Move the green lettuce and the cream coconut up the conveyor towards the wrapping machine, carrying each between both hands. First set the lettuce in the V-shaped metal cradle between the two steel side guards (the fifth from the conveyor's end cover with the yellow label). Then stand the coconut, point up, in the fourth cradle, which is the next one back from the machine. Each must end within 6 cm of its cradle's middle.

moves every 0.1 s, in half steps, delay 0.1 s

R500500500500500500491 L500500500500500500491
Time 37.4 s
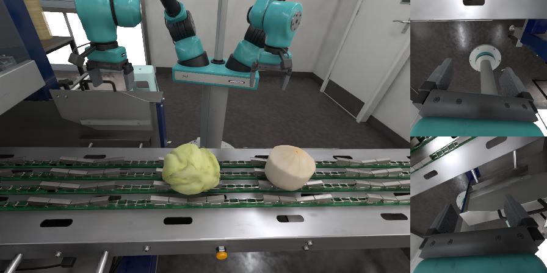C537 R432566397500600500401500514094 L555566412500600499401500515094

R507500495498496500500 L496500487498508500500
R516502488498488502500 L487502467492520499500
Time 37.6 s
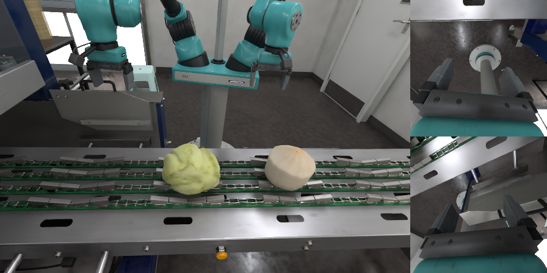C537 R432566397500600499401500513085 L555566411500600498401500517085

R525506482495480503500 L478504446486536498500
R534506475493474503500 L471502426482548497500
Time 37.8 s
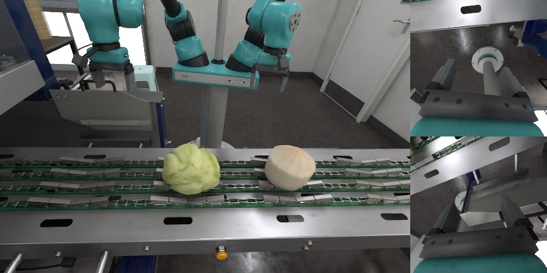C537 R434566395499600499400499508085 L553566407500600495403501525085

R539508472493472503500 L467504418480554497500
R541510470493470503500 L466504413478556498500
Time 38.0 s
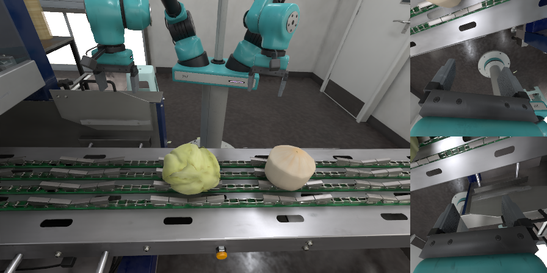C537 R439567391498600495400498495085 L549566396500599486413506548085

R541508472493470505500 L465504415478556498500
R539510470491470505500 L465506415478556496500
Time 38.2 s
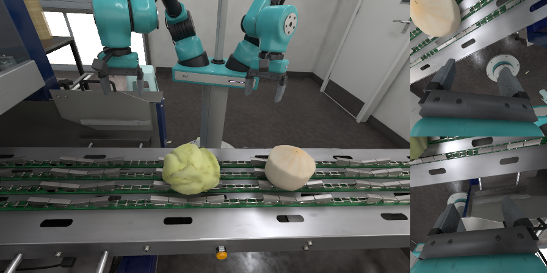C537 R444568388497600493401496483085 L545567387497598479425511565085

R539510470491470503500 L465506415478556496500
R541510470491470503500 L463506415478556496500
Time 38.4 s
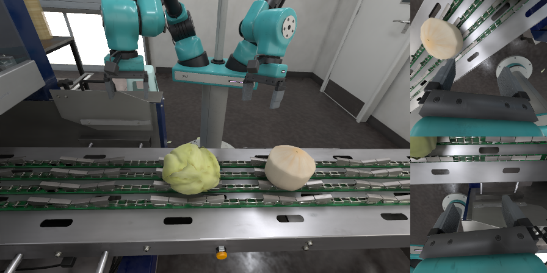C537 R448569385497599489404494472085 L541567378493596472440518578085

R539512472493470503500 L463506417478556498500
R539514472493470503500 L465508419480556499500
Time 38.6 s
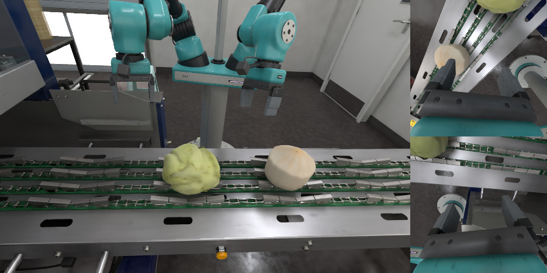C537 R452571382497599486408492461085 L537568369488594467458525587085

R539514472491470503500 L466510422480554497500
R537516474491472503500 L466512425480552497500
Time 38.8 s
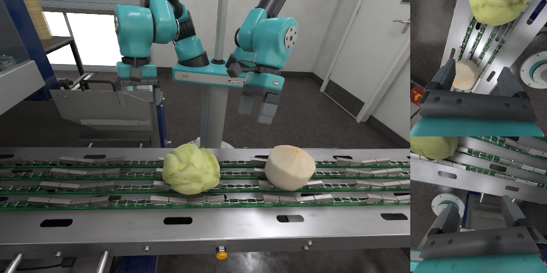C537 R457572379497599483413489452085 L533569360482591464477532592085

R536516476493474503500 L467512428480550499500
R536516478493474503500 L471512432480548499500
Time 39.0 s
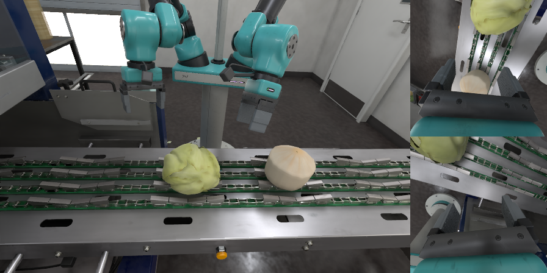C537 R461574376498598480419487443085 L529570353475589461495539592085

R534518477493474503500 L470514436480548497500
R532522477493474503500 L470520438482548497500
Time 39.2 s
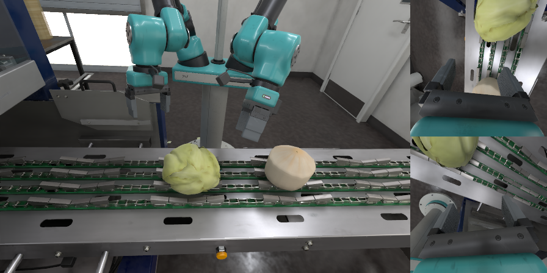C537 R464576373499597478425484436085 L526572345469586460512545588085

R532528477493474503500 L471524441482548497500
R530530479493476503500 L472526447482546499500
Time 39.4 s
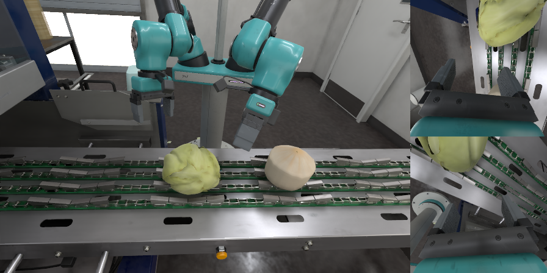C537 R468579371500597475432482429085 L523575339463584461528551582085

R523532483495480503500 L476528460484540499500
R518532487496484501500 L484532471488530498500
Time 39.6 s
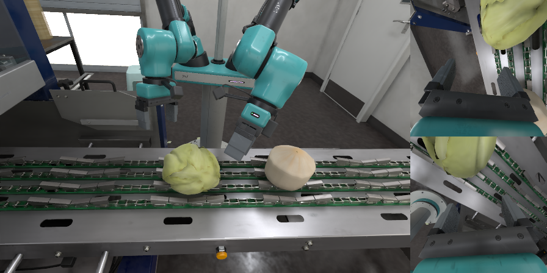C537 R471582369501597474438480424085 L520578334457582462540555573085

R511532492496488501500 L490530484492520499500
R505520497 L495520495496512499500
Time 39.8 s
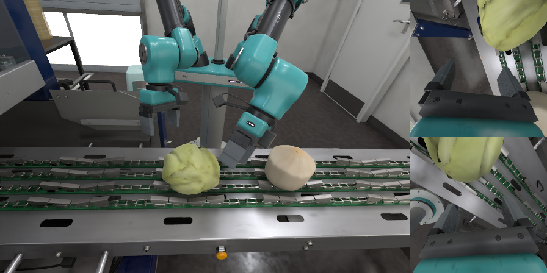C537 R472585368502596473441479422085 L519580332455581463546557569085

R502508500 L498508500
hold
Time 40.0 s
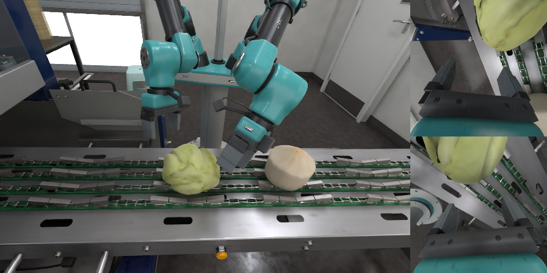C537 R472587368501596472442478421085 L519582332454581464548557566085

hold
hold
R500514498 L498514500
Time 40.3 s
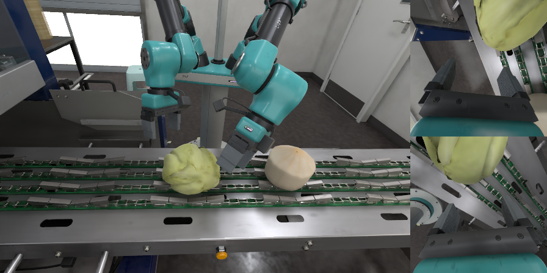C537 R472587368502596472442478421085 L519582332454581464548557567085

R501532494 L496532497
R504554490 L494554499
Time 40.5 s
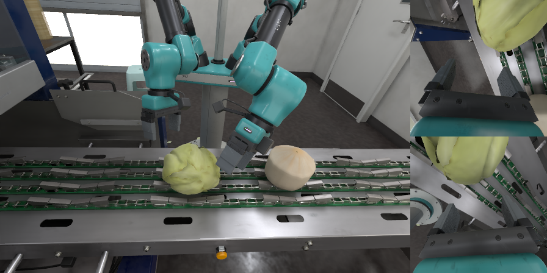C537 R472590367501596472442478421085 L518585332454581464548557567085

R506568487 L492570501
R510570487 L489570502498500500500
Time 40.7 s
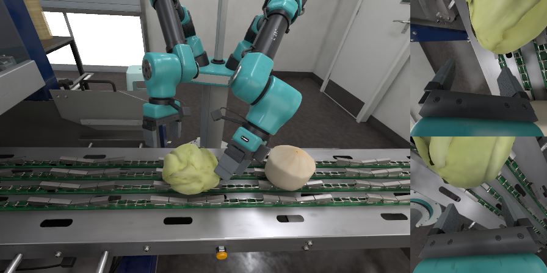C537 R473597366501596472442478421085 L517593332454581464548557567085

R512558486500498500500 L487560504
R514540488 L487542506
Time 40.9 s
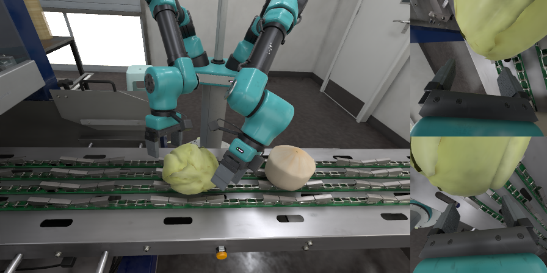C537 R474604364502596472443478421085 L516599332454581463548558566085

R512526490 L487530508
R514512490 L486514510
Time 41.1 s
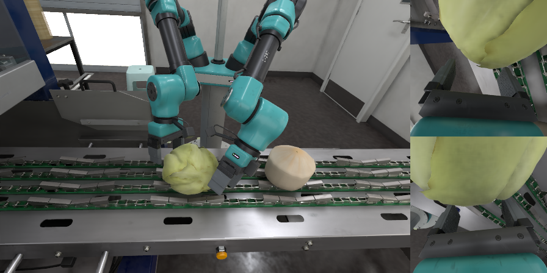C537 R475607363502596472443478421085 L515602333454581463548558566085

R518504487 L482508513
R518500487 L484502512
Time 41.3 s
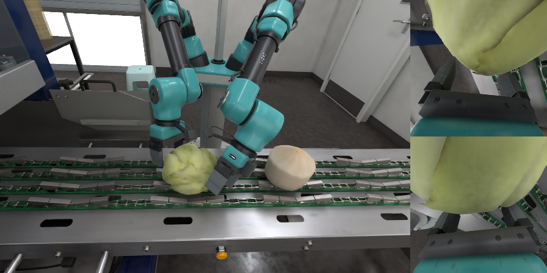C537 R477608362501596472443478421085 L513604334454581463548558566086

R518500491 L482500511
L483500507
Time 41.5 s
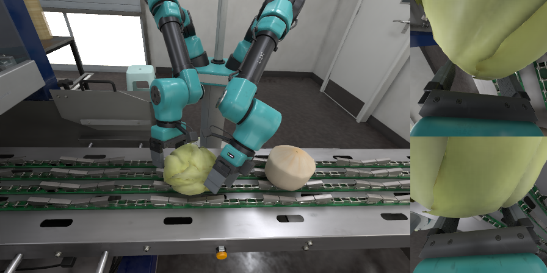C537 R477608361501596473442478421086 L513604335455581463549557565086

L485500504
hold
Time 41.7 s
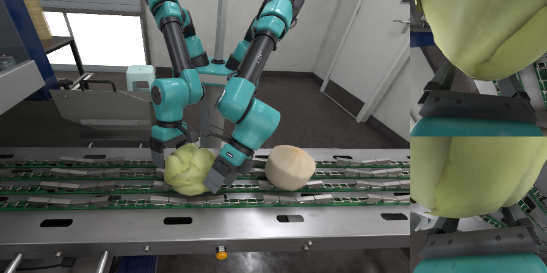C537 R478608361501596472442478422086 L513604335455581462549557565086

L487500506
hold
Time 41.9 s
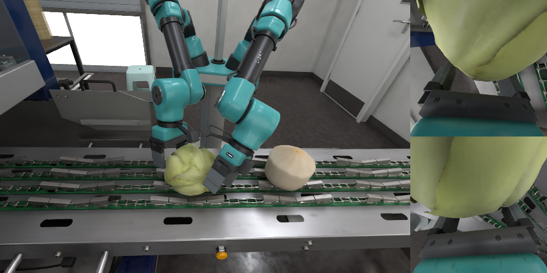C537 R478608361501596472442478421086 L512604335455581462549558566086

R511500498 L487500506
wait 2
R513498494 L484500510
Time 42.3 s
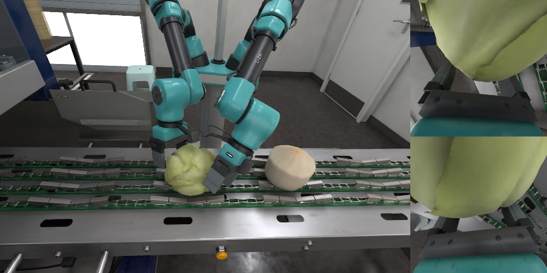C537 R478608361501596472442478421085 L512604335455581462549558566086

R516494490 L480496511
R513486492 L476486510
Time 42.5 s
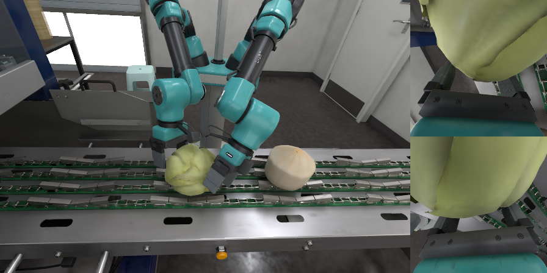C537 R478608361501596473443478421086 L512604335455581462548558566086

R505476493 L470478511
R489462492 L455464513
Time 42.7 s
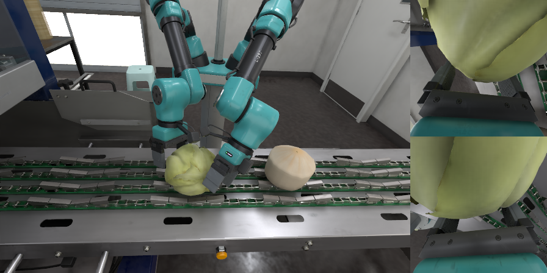C537 R478607361500596473442478421086 L512603335456581462549558566087

R471454491496496497500 L441458513503500505500
R449454490496494499500 L421456513501498506500
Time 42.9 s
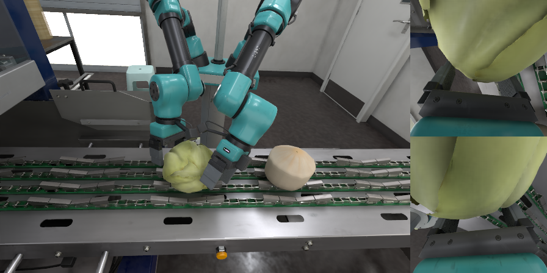C537 R475602361501596473443478421086 L508598335456581461548558566087

R431462489496494499500 L404464515499496506500
R419472489494492499500 L392472515499496506500
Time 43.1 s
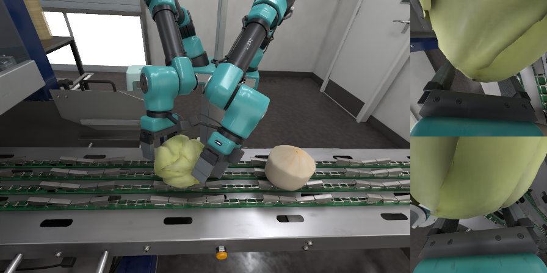C537 R470599360501596472444477420086 L503594335456581460547558566087

R417482488494494499500 L392482517499496506500
R414488490496494499500 L390488516499496506500
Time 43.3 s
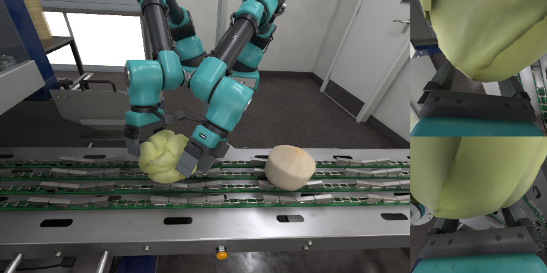C537 R459596360501596471447476419086 L494591336456580458545559567087

R413490490496494501500 L390490516499496506500
R415496488494494501500 L390496516497496506500
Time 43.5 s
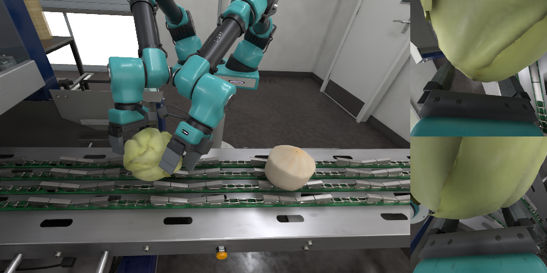C537 R449595360502595470449475418086 L484590337457579457543560567087

R417500488494494499500 L392498517497496506500
R413504490496494499500 L388502518497496506500
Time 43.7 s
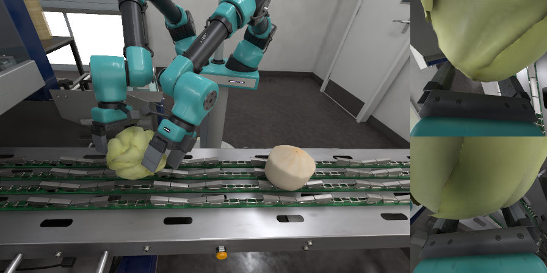C537 R436595359502595468452473417086 L471590338458578454540562568087

R414506490496494501500 L390506516497496506500
R414514490496496501500 L390512516497498506500
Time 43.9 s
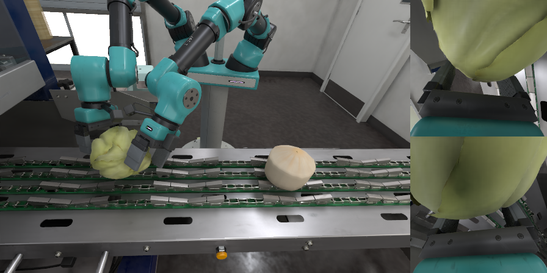C537 R425596359502594467455471416086 L461590338459577452537563568087

R423520489496496501500 L396518517497498506500
R437528492496496499500 L410524518497498506500
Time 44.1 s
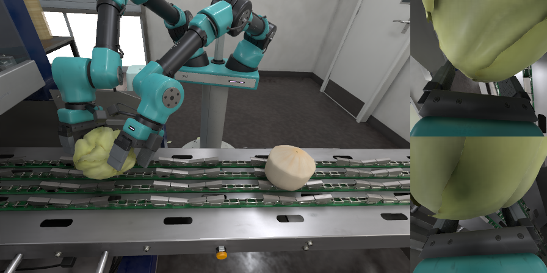C537 R415598359502594466456470415086 L451592339459577450536564569087

R455530491496496499500 L427528514
R475530492 L445528511
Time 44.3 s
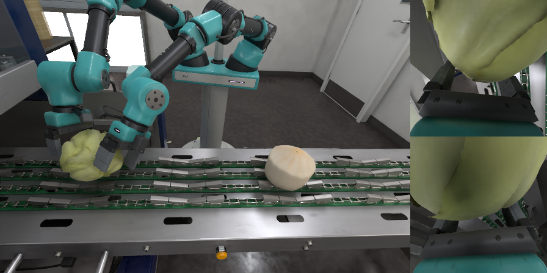C537 R407601359502594465458469415086 L444596340460576449534564569087

R491528494 L460526512499502504500
R503520492 L470518511
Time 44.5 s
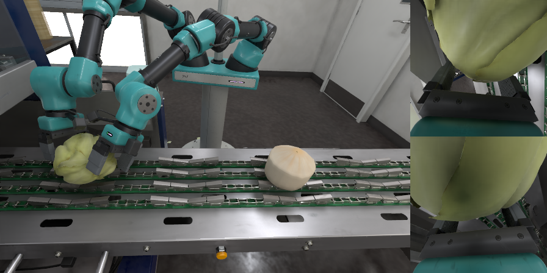C537 R403604359502593465458468415086 L440599340460576449534564569087

R509516493 L476512510
R513508494 L480504509
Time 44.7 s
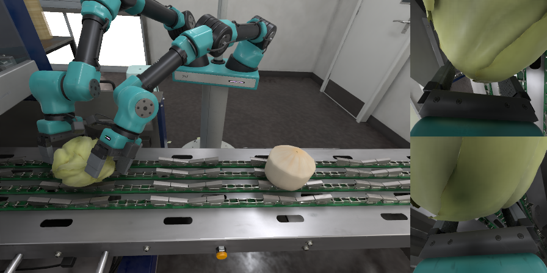C537 R402606358502593464458468415086 L439601340460576448534564569087

hold
L482496509
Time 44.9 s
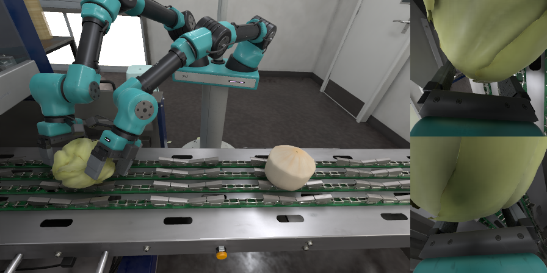C537 R402607359501593464458468415086 L439602340460576449534564569087

hold
R513498496500498498505 L484496510499502504505
R502500500 L497496504
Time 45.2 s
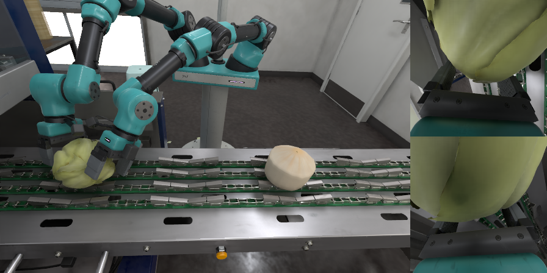C537 R402607358501593464458468415086 L439602340460576449534565568087

R489496506 L512494498
R484478512 L523474498501500504500
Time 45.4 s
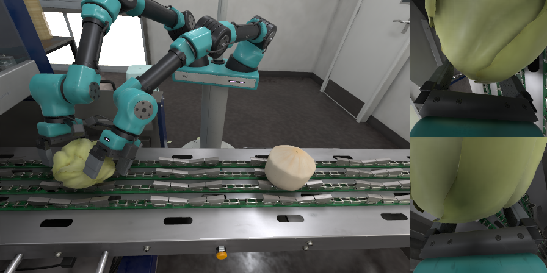C537 R401608359502594465458469415091 L439602340459575448534565568092

R492454511500498498497 L523456506504500503496
R508428511 L532432513506500503500
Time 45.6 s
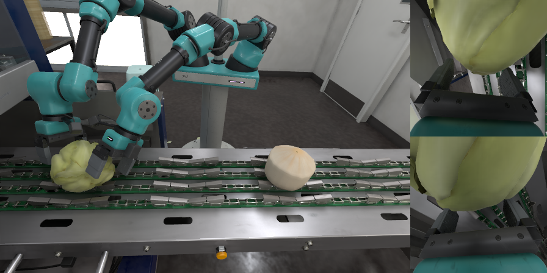C537 R400606360502593465458469415091 L441600340458575449533565568092

R518410515501498496500 L546420518508500501500
R536404516503496494500 L564412519510500502500
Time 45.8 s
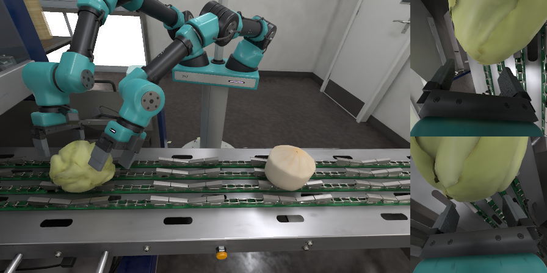C537 R401595361503593465459469414088 L445590342457576450532564570088

R554408515505494495500 L582416519512498500500
R571418512505494495500 L597426516514498500500
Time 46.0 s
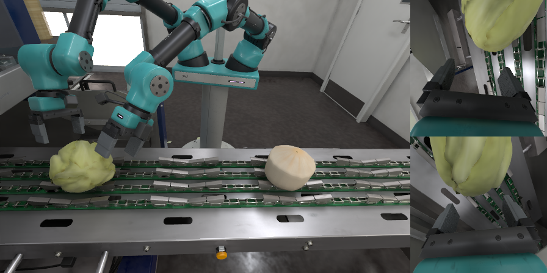C537 R406585363506594466460471413088 L453581344457577453532562572088

R584430510505496493500 L603440515516500503500
R596442506505494493500 L612452512518500503500
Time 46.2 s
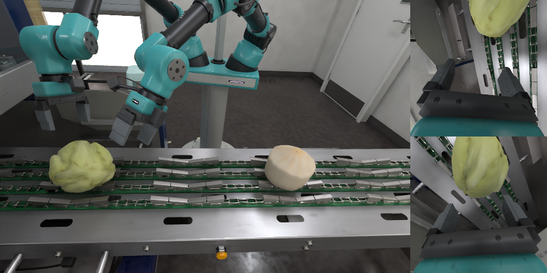C537 R414576364509594467461473412088 L463573346457579457531558575088

R605454505505494493500 L616462511518498501500
R611464502505494493500 L618472507518498501500
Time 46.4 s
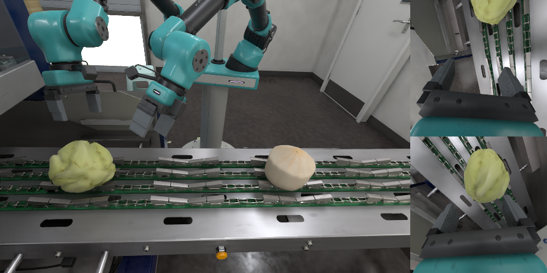C537 R425571365512594469462476411088 L476569347456581462530553579088

R613474502505494493500 L617480505518500503500
R620480499506494491500 L623488504518500503500
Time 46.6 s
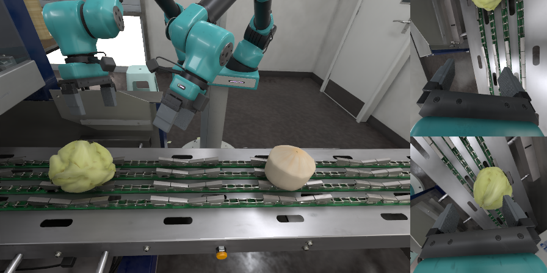C537 R437567365515595471463479410088 L488566348456583466529549582088

R622484500504494490500 L623494504518498503500
R622492498505494493500 L619498503518498503500
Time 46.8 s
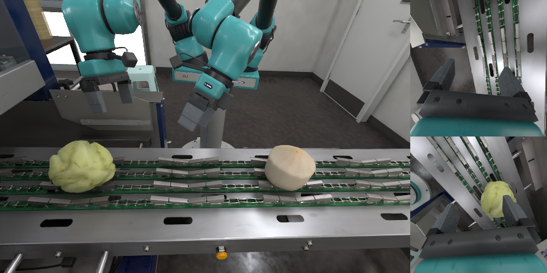C537 R450565365519595473465481408088 L502565348455585472528544585088

R624494498505492493500 L621500502516498501500
R622498496505494493500 L619506501516500501500
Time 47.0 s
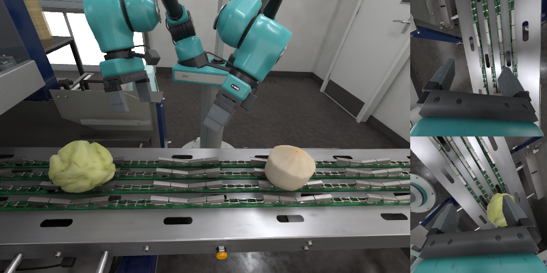C537 R464564364522595476466484407088 L515564348454586476527539588088

R624498496503494492500 L619508501518500503500
R624506498505494493500 L617510501518498503500
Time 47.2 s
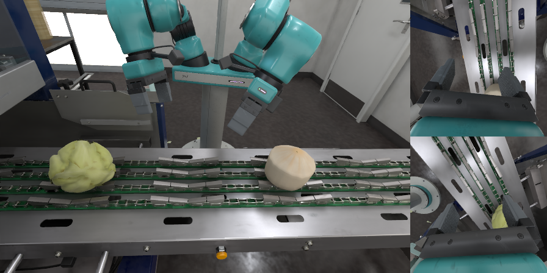C537 R474564364524594477468486407088 L525565348454587480527535590088

R624504496506494491500 L617510501516498503500
R620508495504494490500 L613514500516498503500
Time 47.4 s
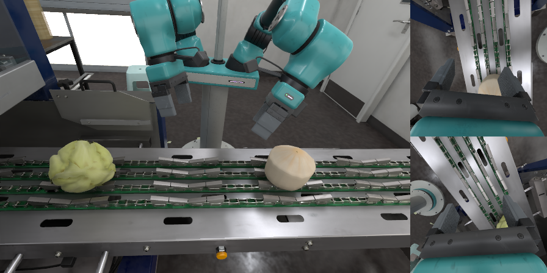C537 R491564363528594480470489405088 L541566348453587487525528593088

R622512498503494492500 L617518501518498503500
R622516498505494493500 L615522503518498503500
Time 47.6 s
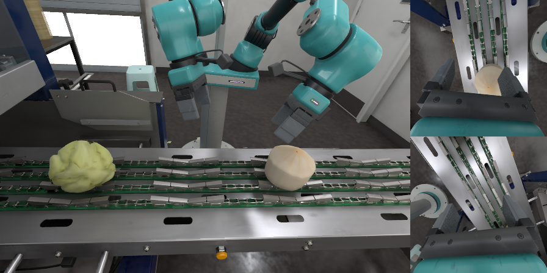C537 R501565363531593482471491405088 L551567348452587490525524594088

R620520495506492491500 L609526502518500503500
R618530495506492491500 L607536501518500501500
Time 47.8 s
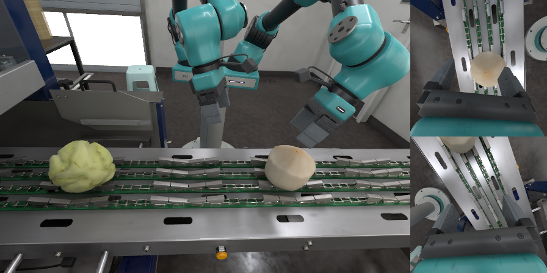C537 R518567362534593485474494404088 L566570349451587497524516596088

R612538496506494491500 L601546502518498501500
R589546498503494492500 L577552502516498503500
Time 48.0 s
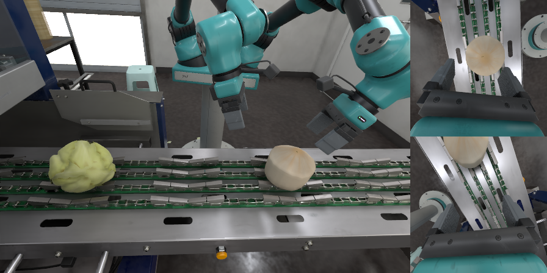C537 R531571362538592488476497403088 L578574349451587503524510597088

R567550499503496494500 L554554503514498502500
R537544498503498496500 L528546501510498502500
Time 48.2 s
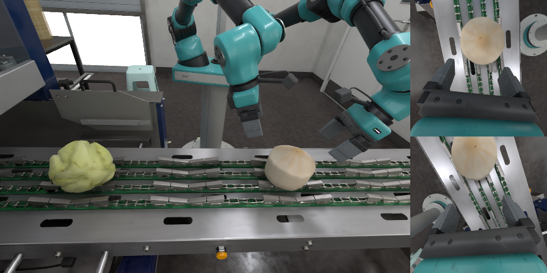C537 R538575362540591490478498402088 L585579349450586507523505597088

R516536499501498496500 L512538500
R504522501 L502522500502500500500
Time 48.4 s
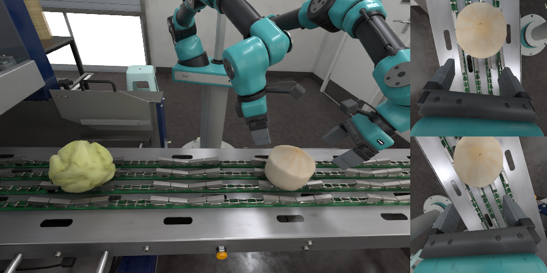C537 R543581361541591491479500402088 L589585349449586511522501598088

R502506500
hold
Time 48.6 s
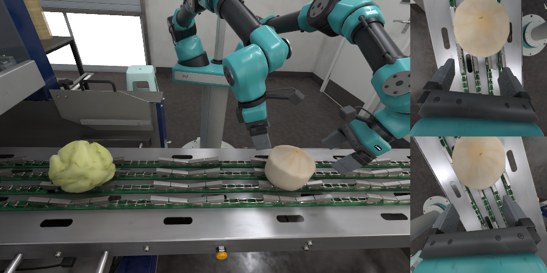C537 R544582361542590491479500402088 L589587349449585511522501598088

hold
R500502500 L498502500
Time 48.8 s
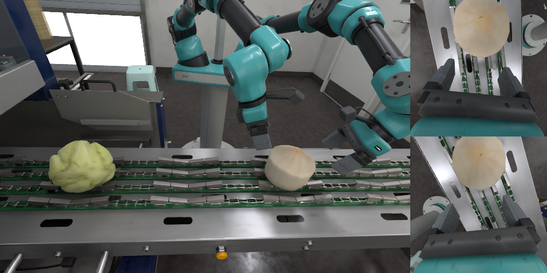C537 R544582361542590491479500402088 L589587349449585511522501598088

R500520498 L498516500
R501544494 L498532502500500498500
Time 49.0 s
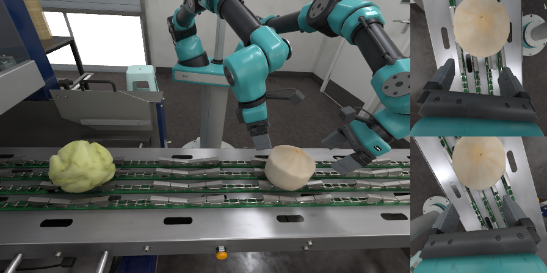C537 R544583361542590491479500402088 L589587349449586511522501598088

R506568491 L496550501
R510578487500500502500 L492560501500500498500
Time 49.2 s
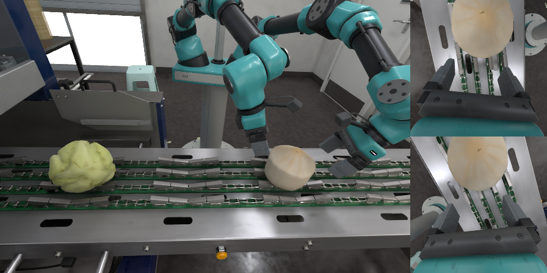C537 R544591360542590491479500402088 L588593349450586511522500598088

R514574490 L488560502500498498500
R513558492 L485548504498498498500
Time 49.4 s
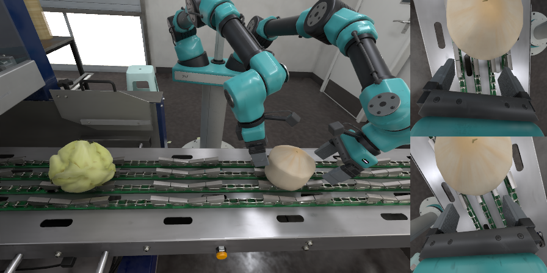C537 R546598359541591491480500402088 L587599349450586511522500598088

R513542492500502500500 L485534504
R515528494 L483524503
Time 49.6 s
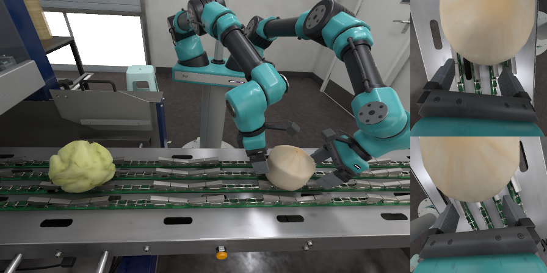C537 R547603358541591491479500402088 L586604350451587510521500598088

R519512495 L481512505
R521504495 L479502505
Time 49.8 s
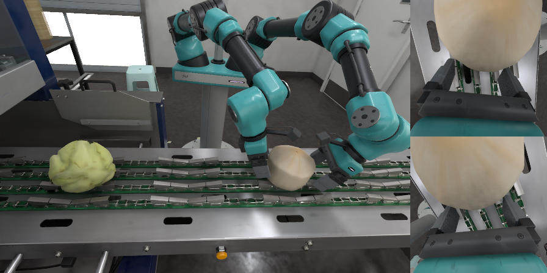C537 R549606358541591491479500402088 L584606350451587510521500598088

R519500495 L481498503
R517500497 L485500504
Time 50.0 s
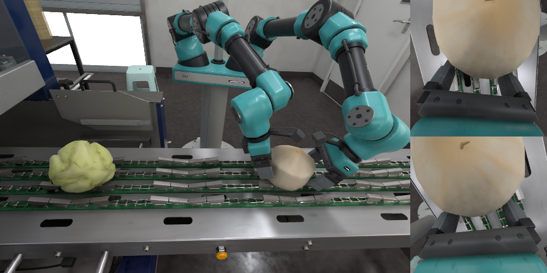C537 R551606357541591491479500402088 L581606351451587510521501598088

R515498496 L485500504
R515498496 L483500505
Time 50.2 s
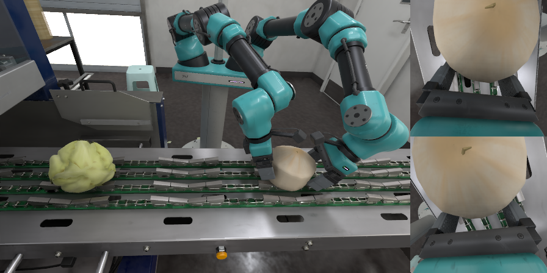C537 R552606357541591492479500402089 L581606351451587509520501598088

R515498496 L483502505502504500500
hold
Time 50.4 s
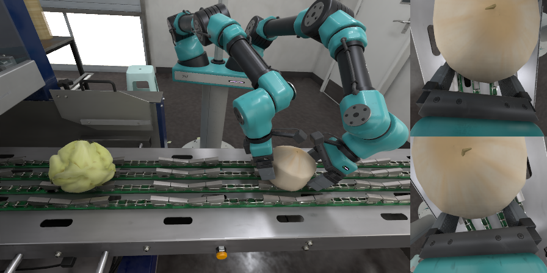C537 R552606357540591492479500402089 L581606351452587509520501598089

hold
R511486498 L477490504
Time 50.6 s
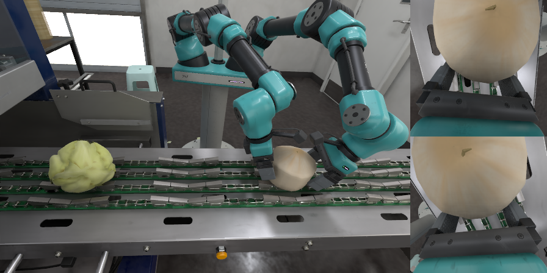C537 R552606357540591492479501402089 L581606351452587509520501598089

R503474496 L469476505
R483460495 L449462504
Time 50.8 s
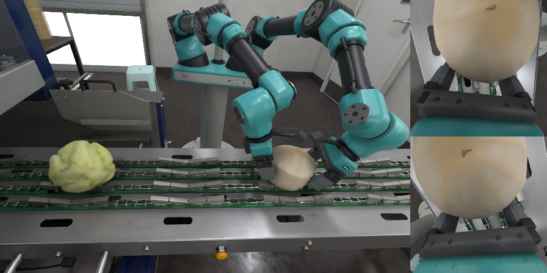C537 R551604357540591492479501402089 L580603351453588509520500598089

R461454494 L429460503
R436456494 L404464503
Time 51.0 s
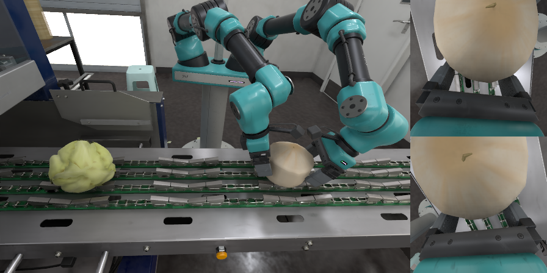C537 R547601357540591492479500402089 L576600350453588509520500598089

R420466493 L388472502
R412476492499502496500 L380478503501506504500
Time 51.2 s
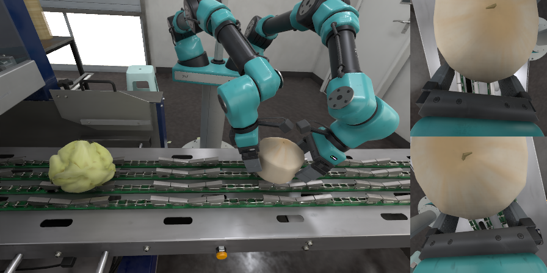C537 R538598357540591492479500402089 L567597350453588509520500598089

R408482493 L378486502
R408488493 L376494502
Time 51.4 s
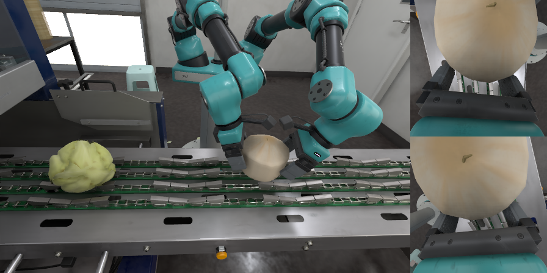C537 R524596356540591492479500402089 L553594350452587509520500598089

R406492491 L376498502
R406498491 L376500502502506502500
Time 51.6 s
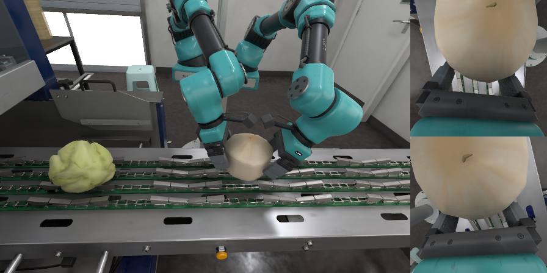C537 R515596356540591492479500402089 L544594349452587509520500598089

R408500491 L378504504
R410506491 L380512505
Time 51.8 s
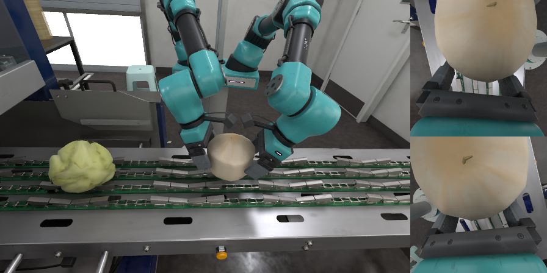C537 R504596355540591492479500402089 L533594349453588510520500598089

R412512492498504498500 L382518505
R426520492 L396524505499508504500
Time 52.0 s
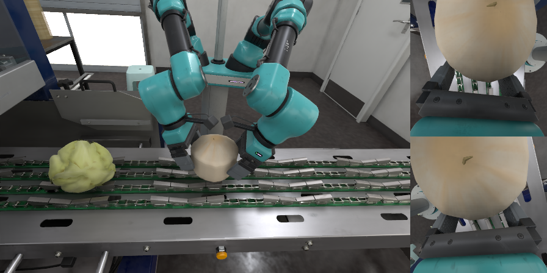C537 R490598355540591491478500402089 L519596348453588510520500598089

R447524491 L416528507
R467524493 L436530508
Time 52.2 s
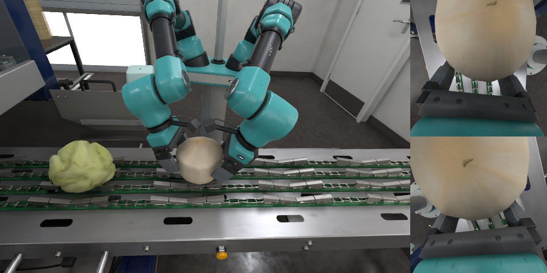C537 R482602355539591491478500402089 L511599348452587510520500598089

R485522493 L452530508
R497516493 L466524509
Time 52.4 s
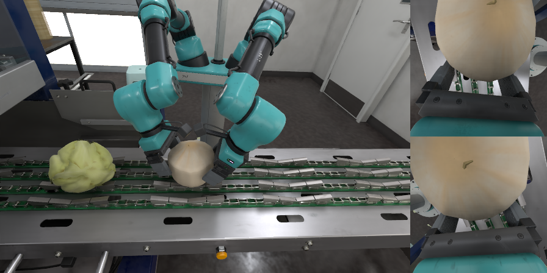C537 R479604355539592491478500402089 L508601348452587510520500598089

R505512493 L474520510
R511502494
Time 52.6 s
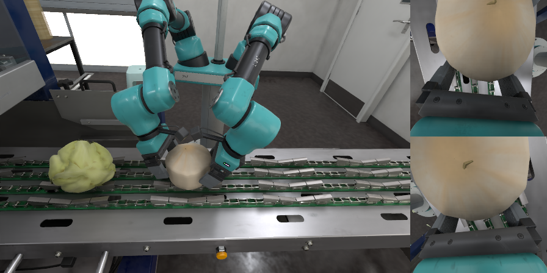C537 R478606355539592491478500402090 L507604348452587510520500598089

hold
L480502511
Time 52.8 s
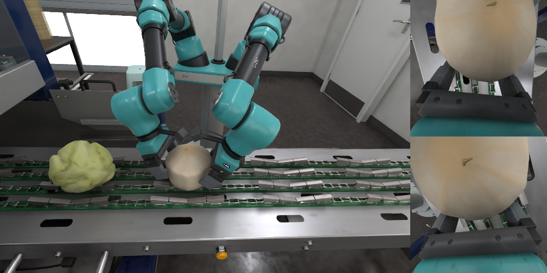C537 R478607355540591491478500402090 L507604348452587509520500598089

hold
R511498496501502496504 L484502510502506502505
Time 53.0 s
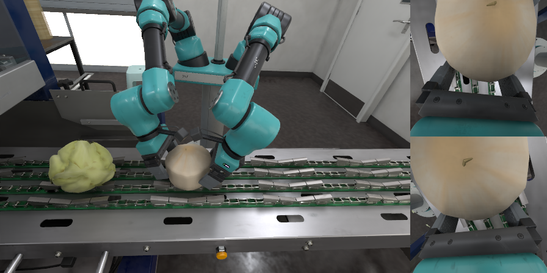C537 R478606355540591491478500402090 L507604348452587510520500598089

R500500500 L495504503
R487498508 L512500498
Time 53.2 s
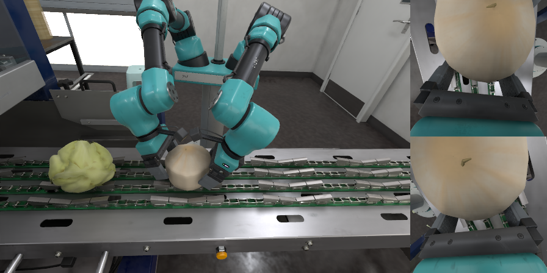C537 R478606355541591491478500402094 L506604348452587510521500598094

R471482514 L529480495
R469458515 L535454496
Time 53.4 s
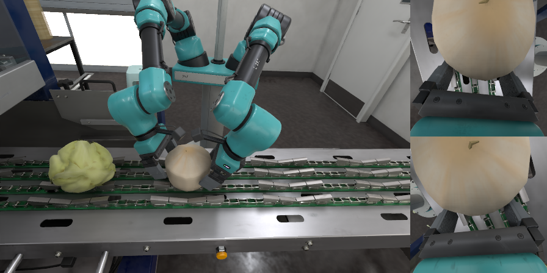C537 R476606356541591491478501403094 L508604348452587511522500598094

R467434517 L536430502
R470418519 L536414504
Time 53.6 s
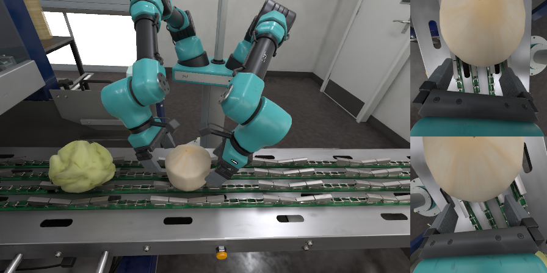C537 R472598358541591491477500403094 L513596348452587511523500597094

R476408520 L529406507
R483408519500500500500 L525406508
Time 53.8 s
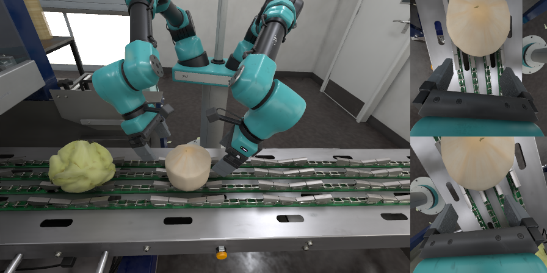C537 R469588360541591491477500403094 L517585348452587511523500597094

R488420514 L517418507
R492438511 L511438506
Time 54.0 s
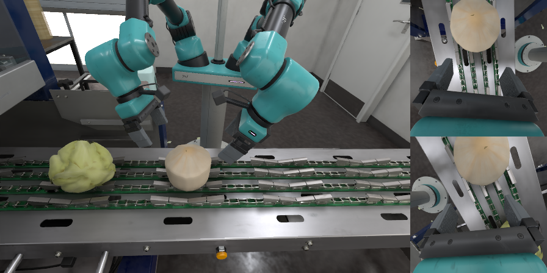C537 R468581362541591490477500403094 L519578349452587511523500597094

R497468506 L503468505
R500490502 L502488502
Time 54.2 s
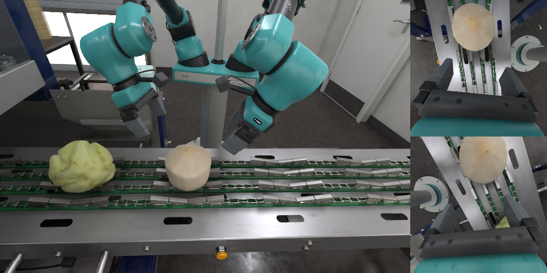C537 R467575363541591490477500403094 L520571350452587511523500597094

hold
hold
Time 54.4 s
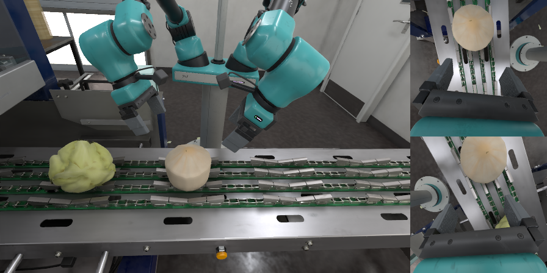C537 R467575363541591491477500403094 L520572350452587511523500597094

hold
hold
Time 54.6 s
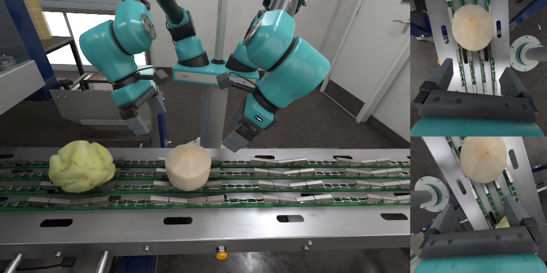C537 R467575363541591491477500403094 L520572350452587511523500597094

hold
hold
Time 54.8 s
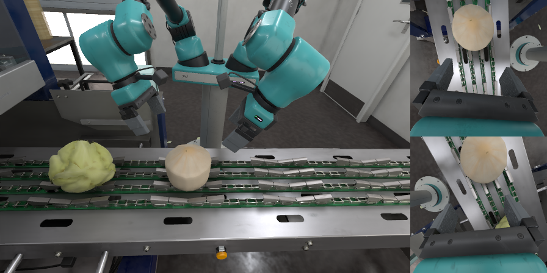C537 R467575363541591491477500403094 L520572350452587511523500597094

hold
hold
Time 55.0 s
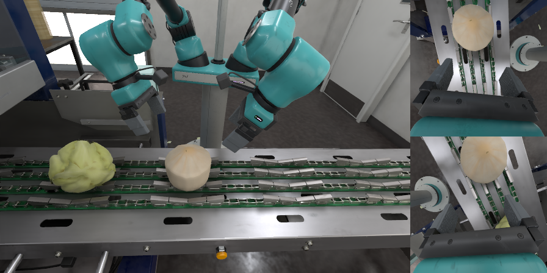C537 R467575363541591491477500403094 L520572350452587511523500597094

done
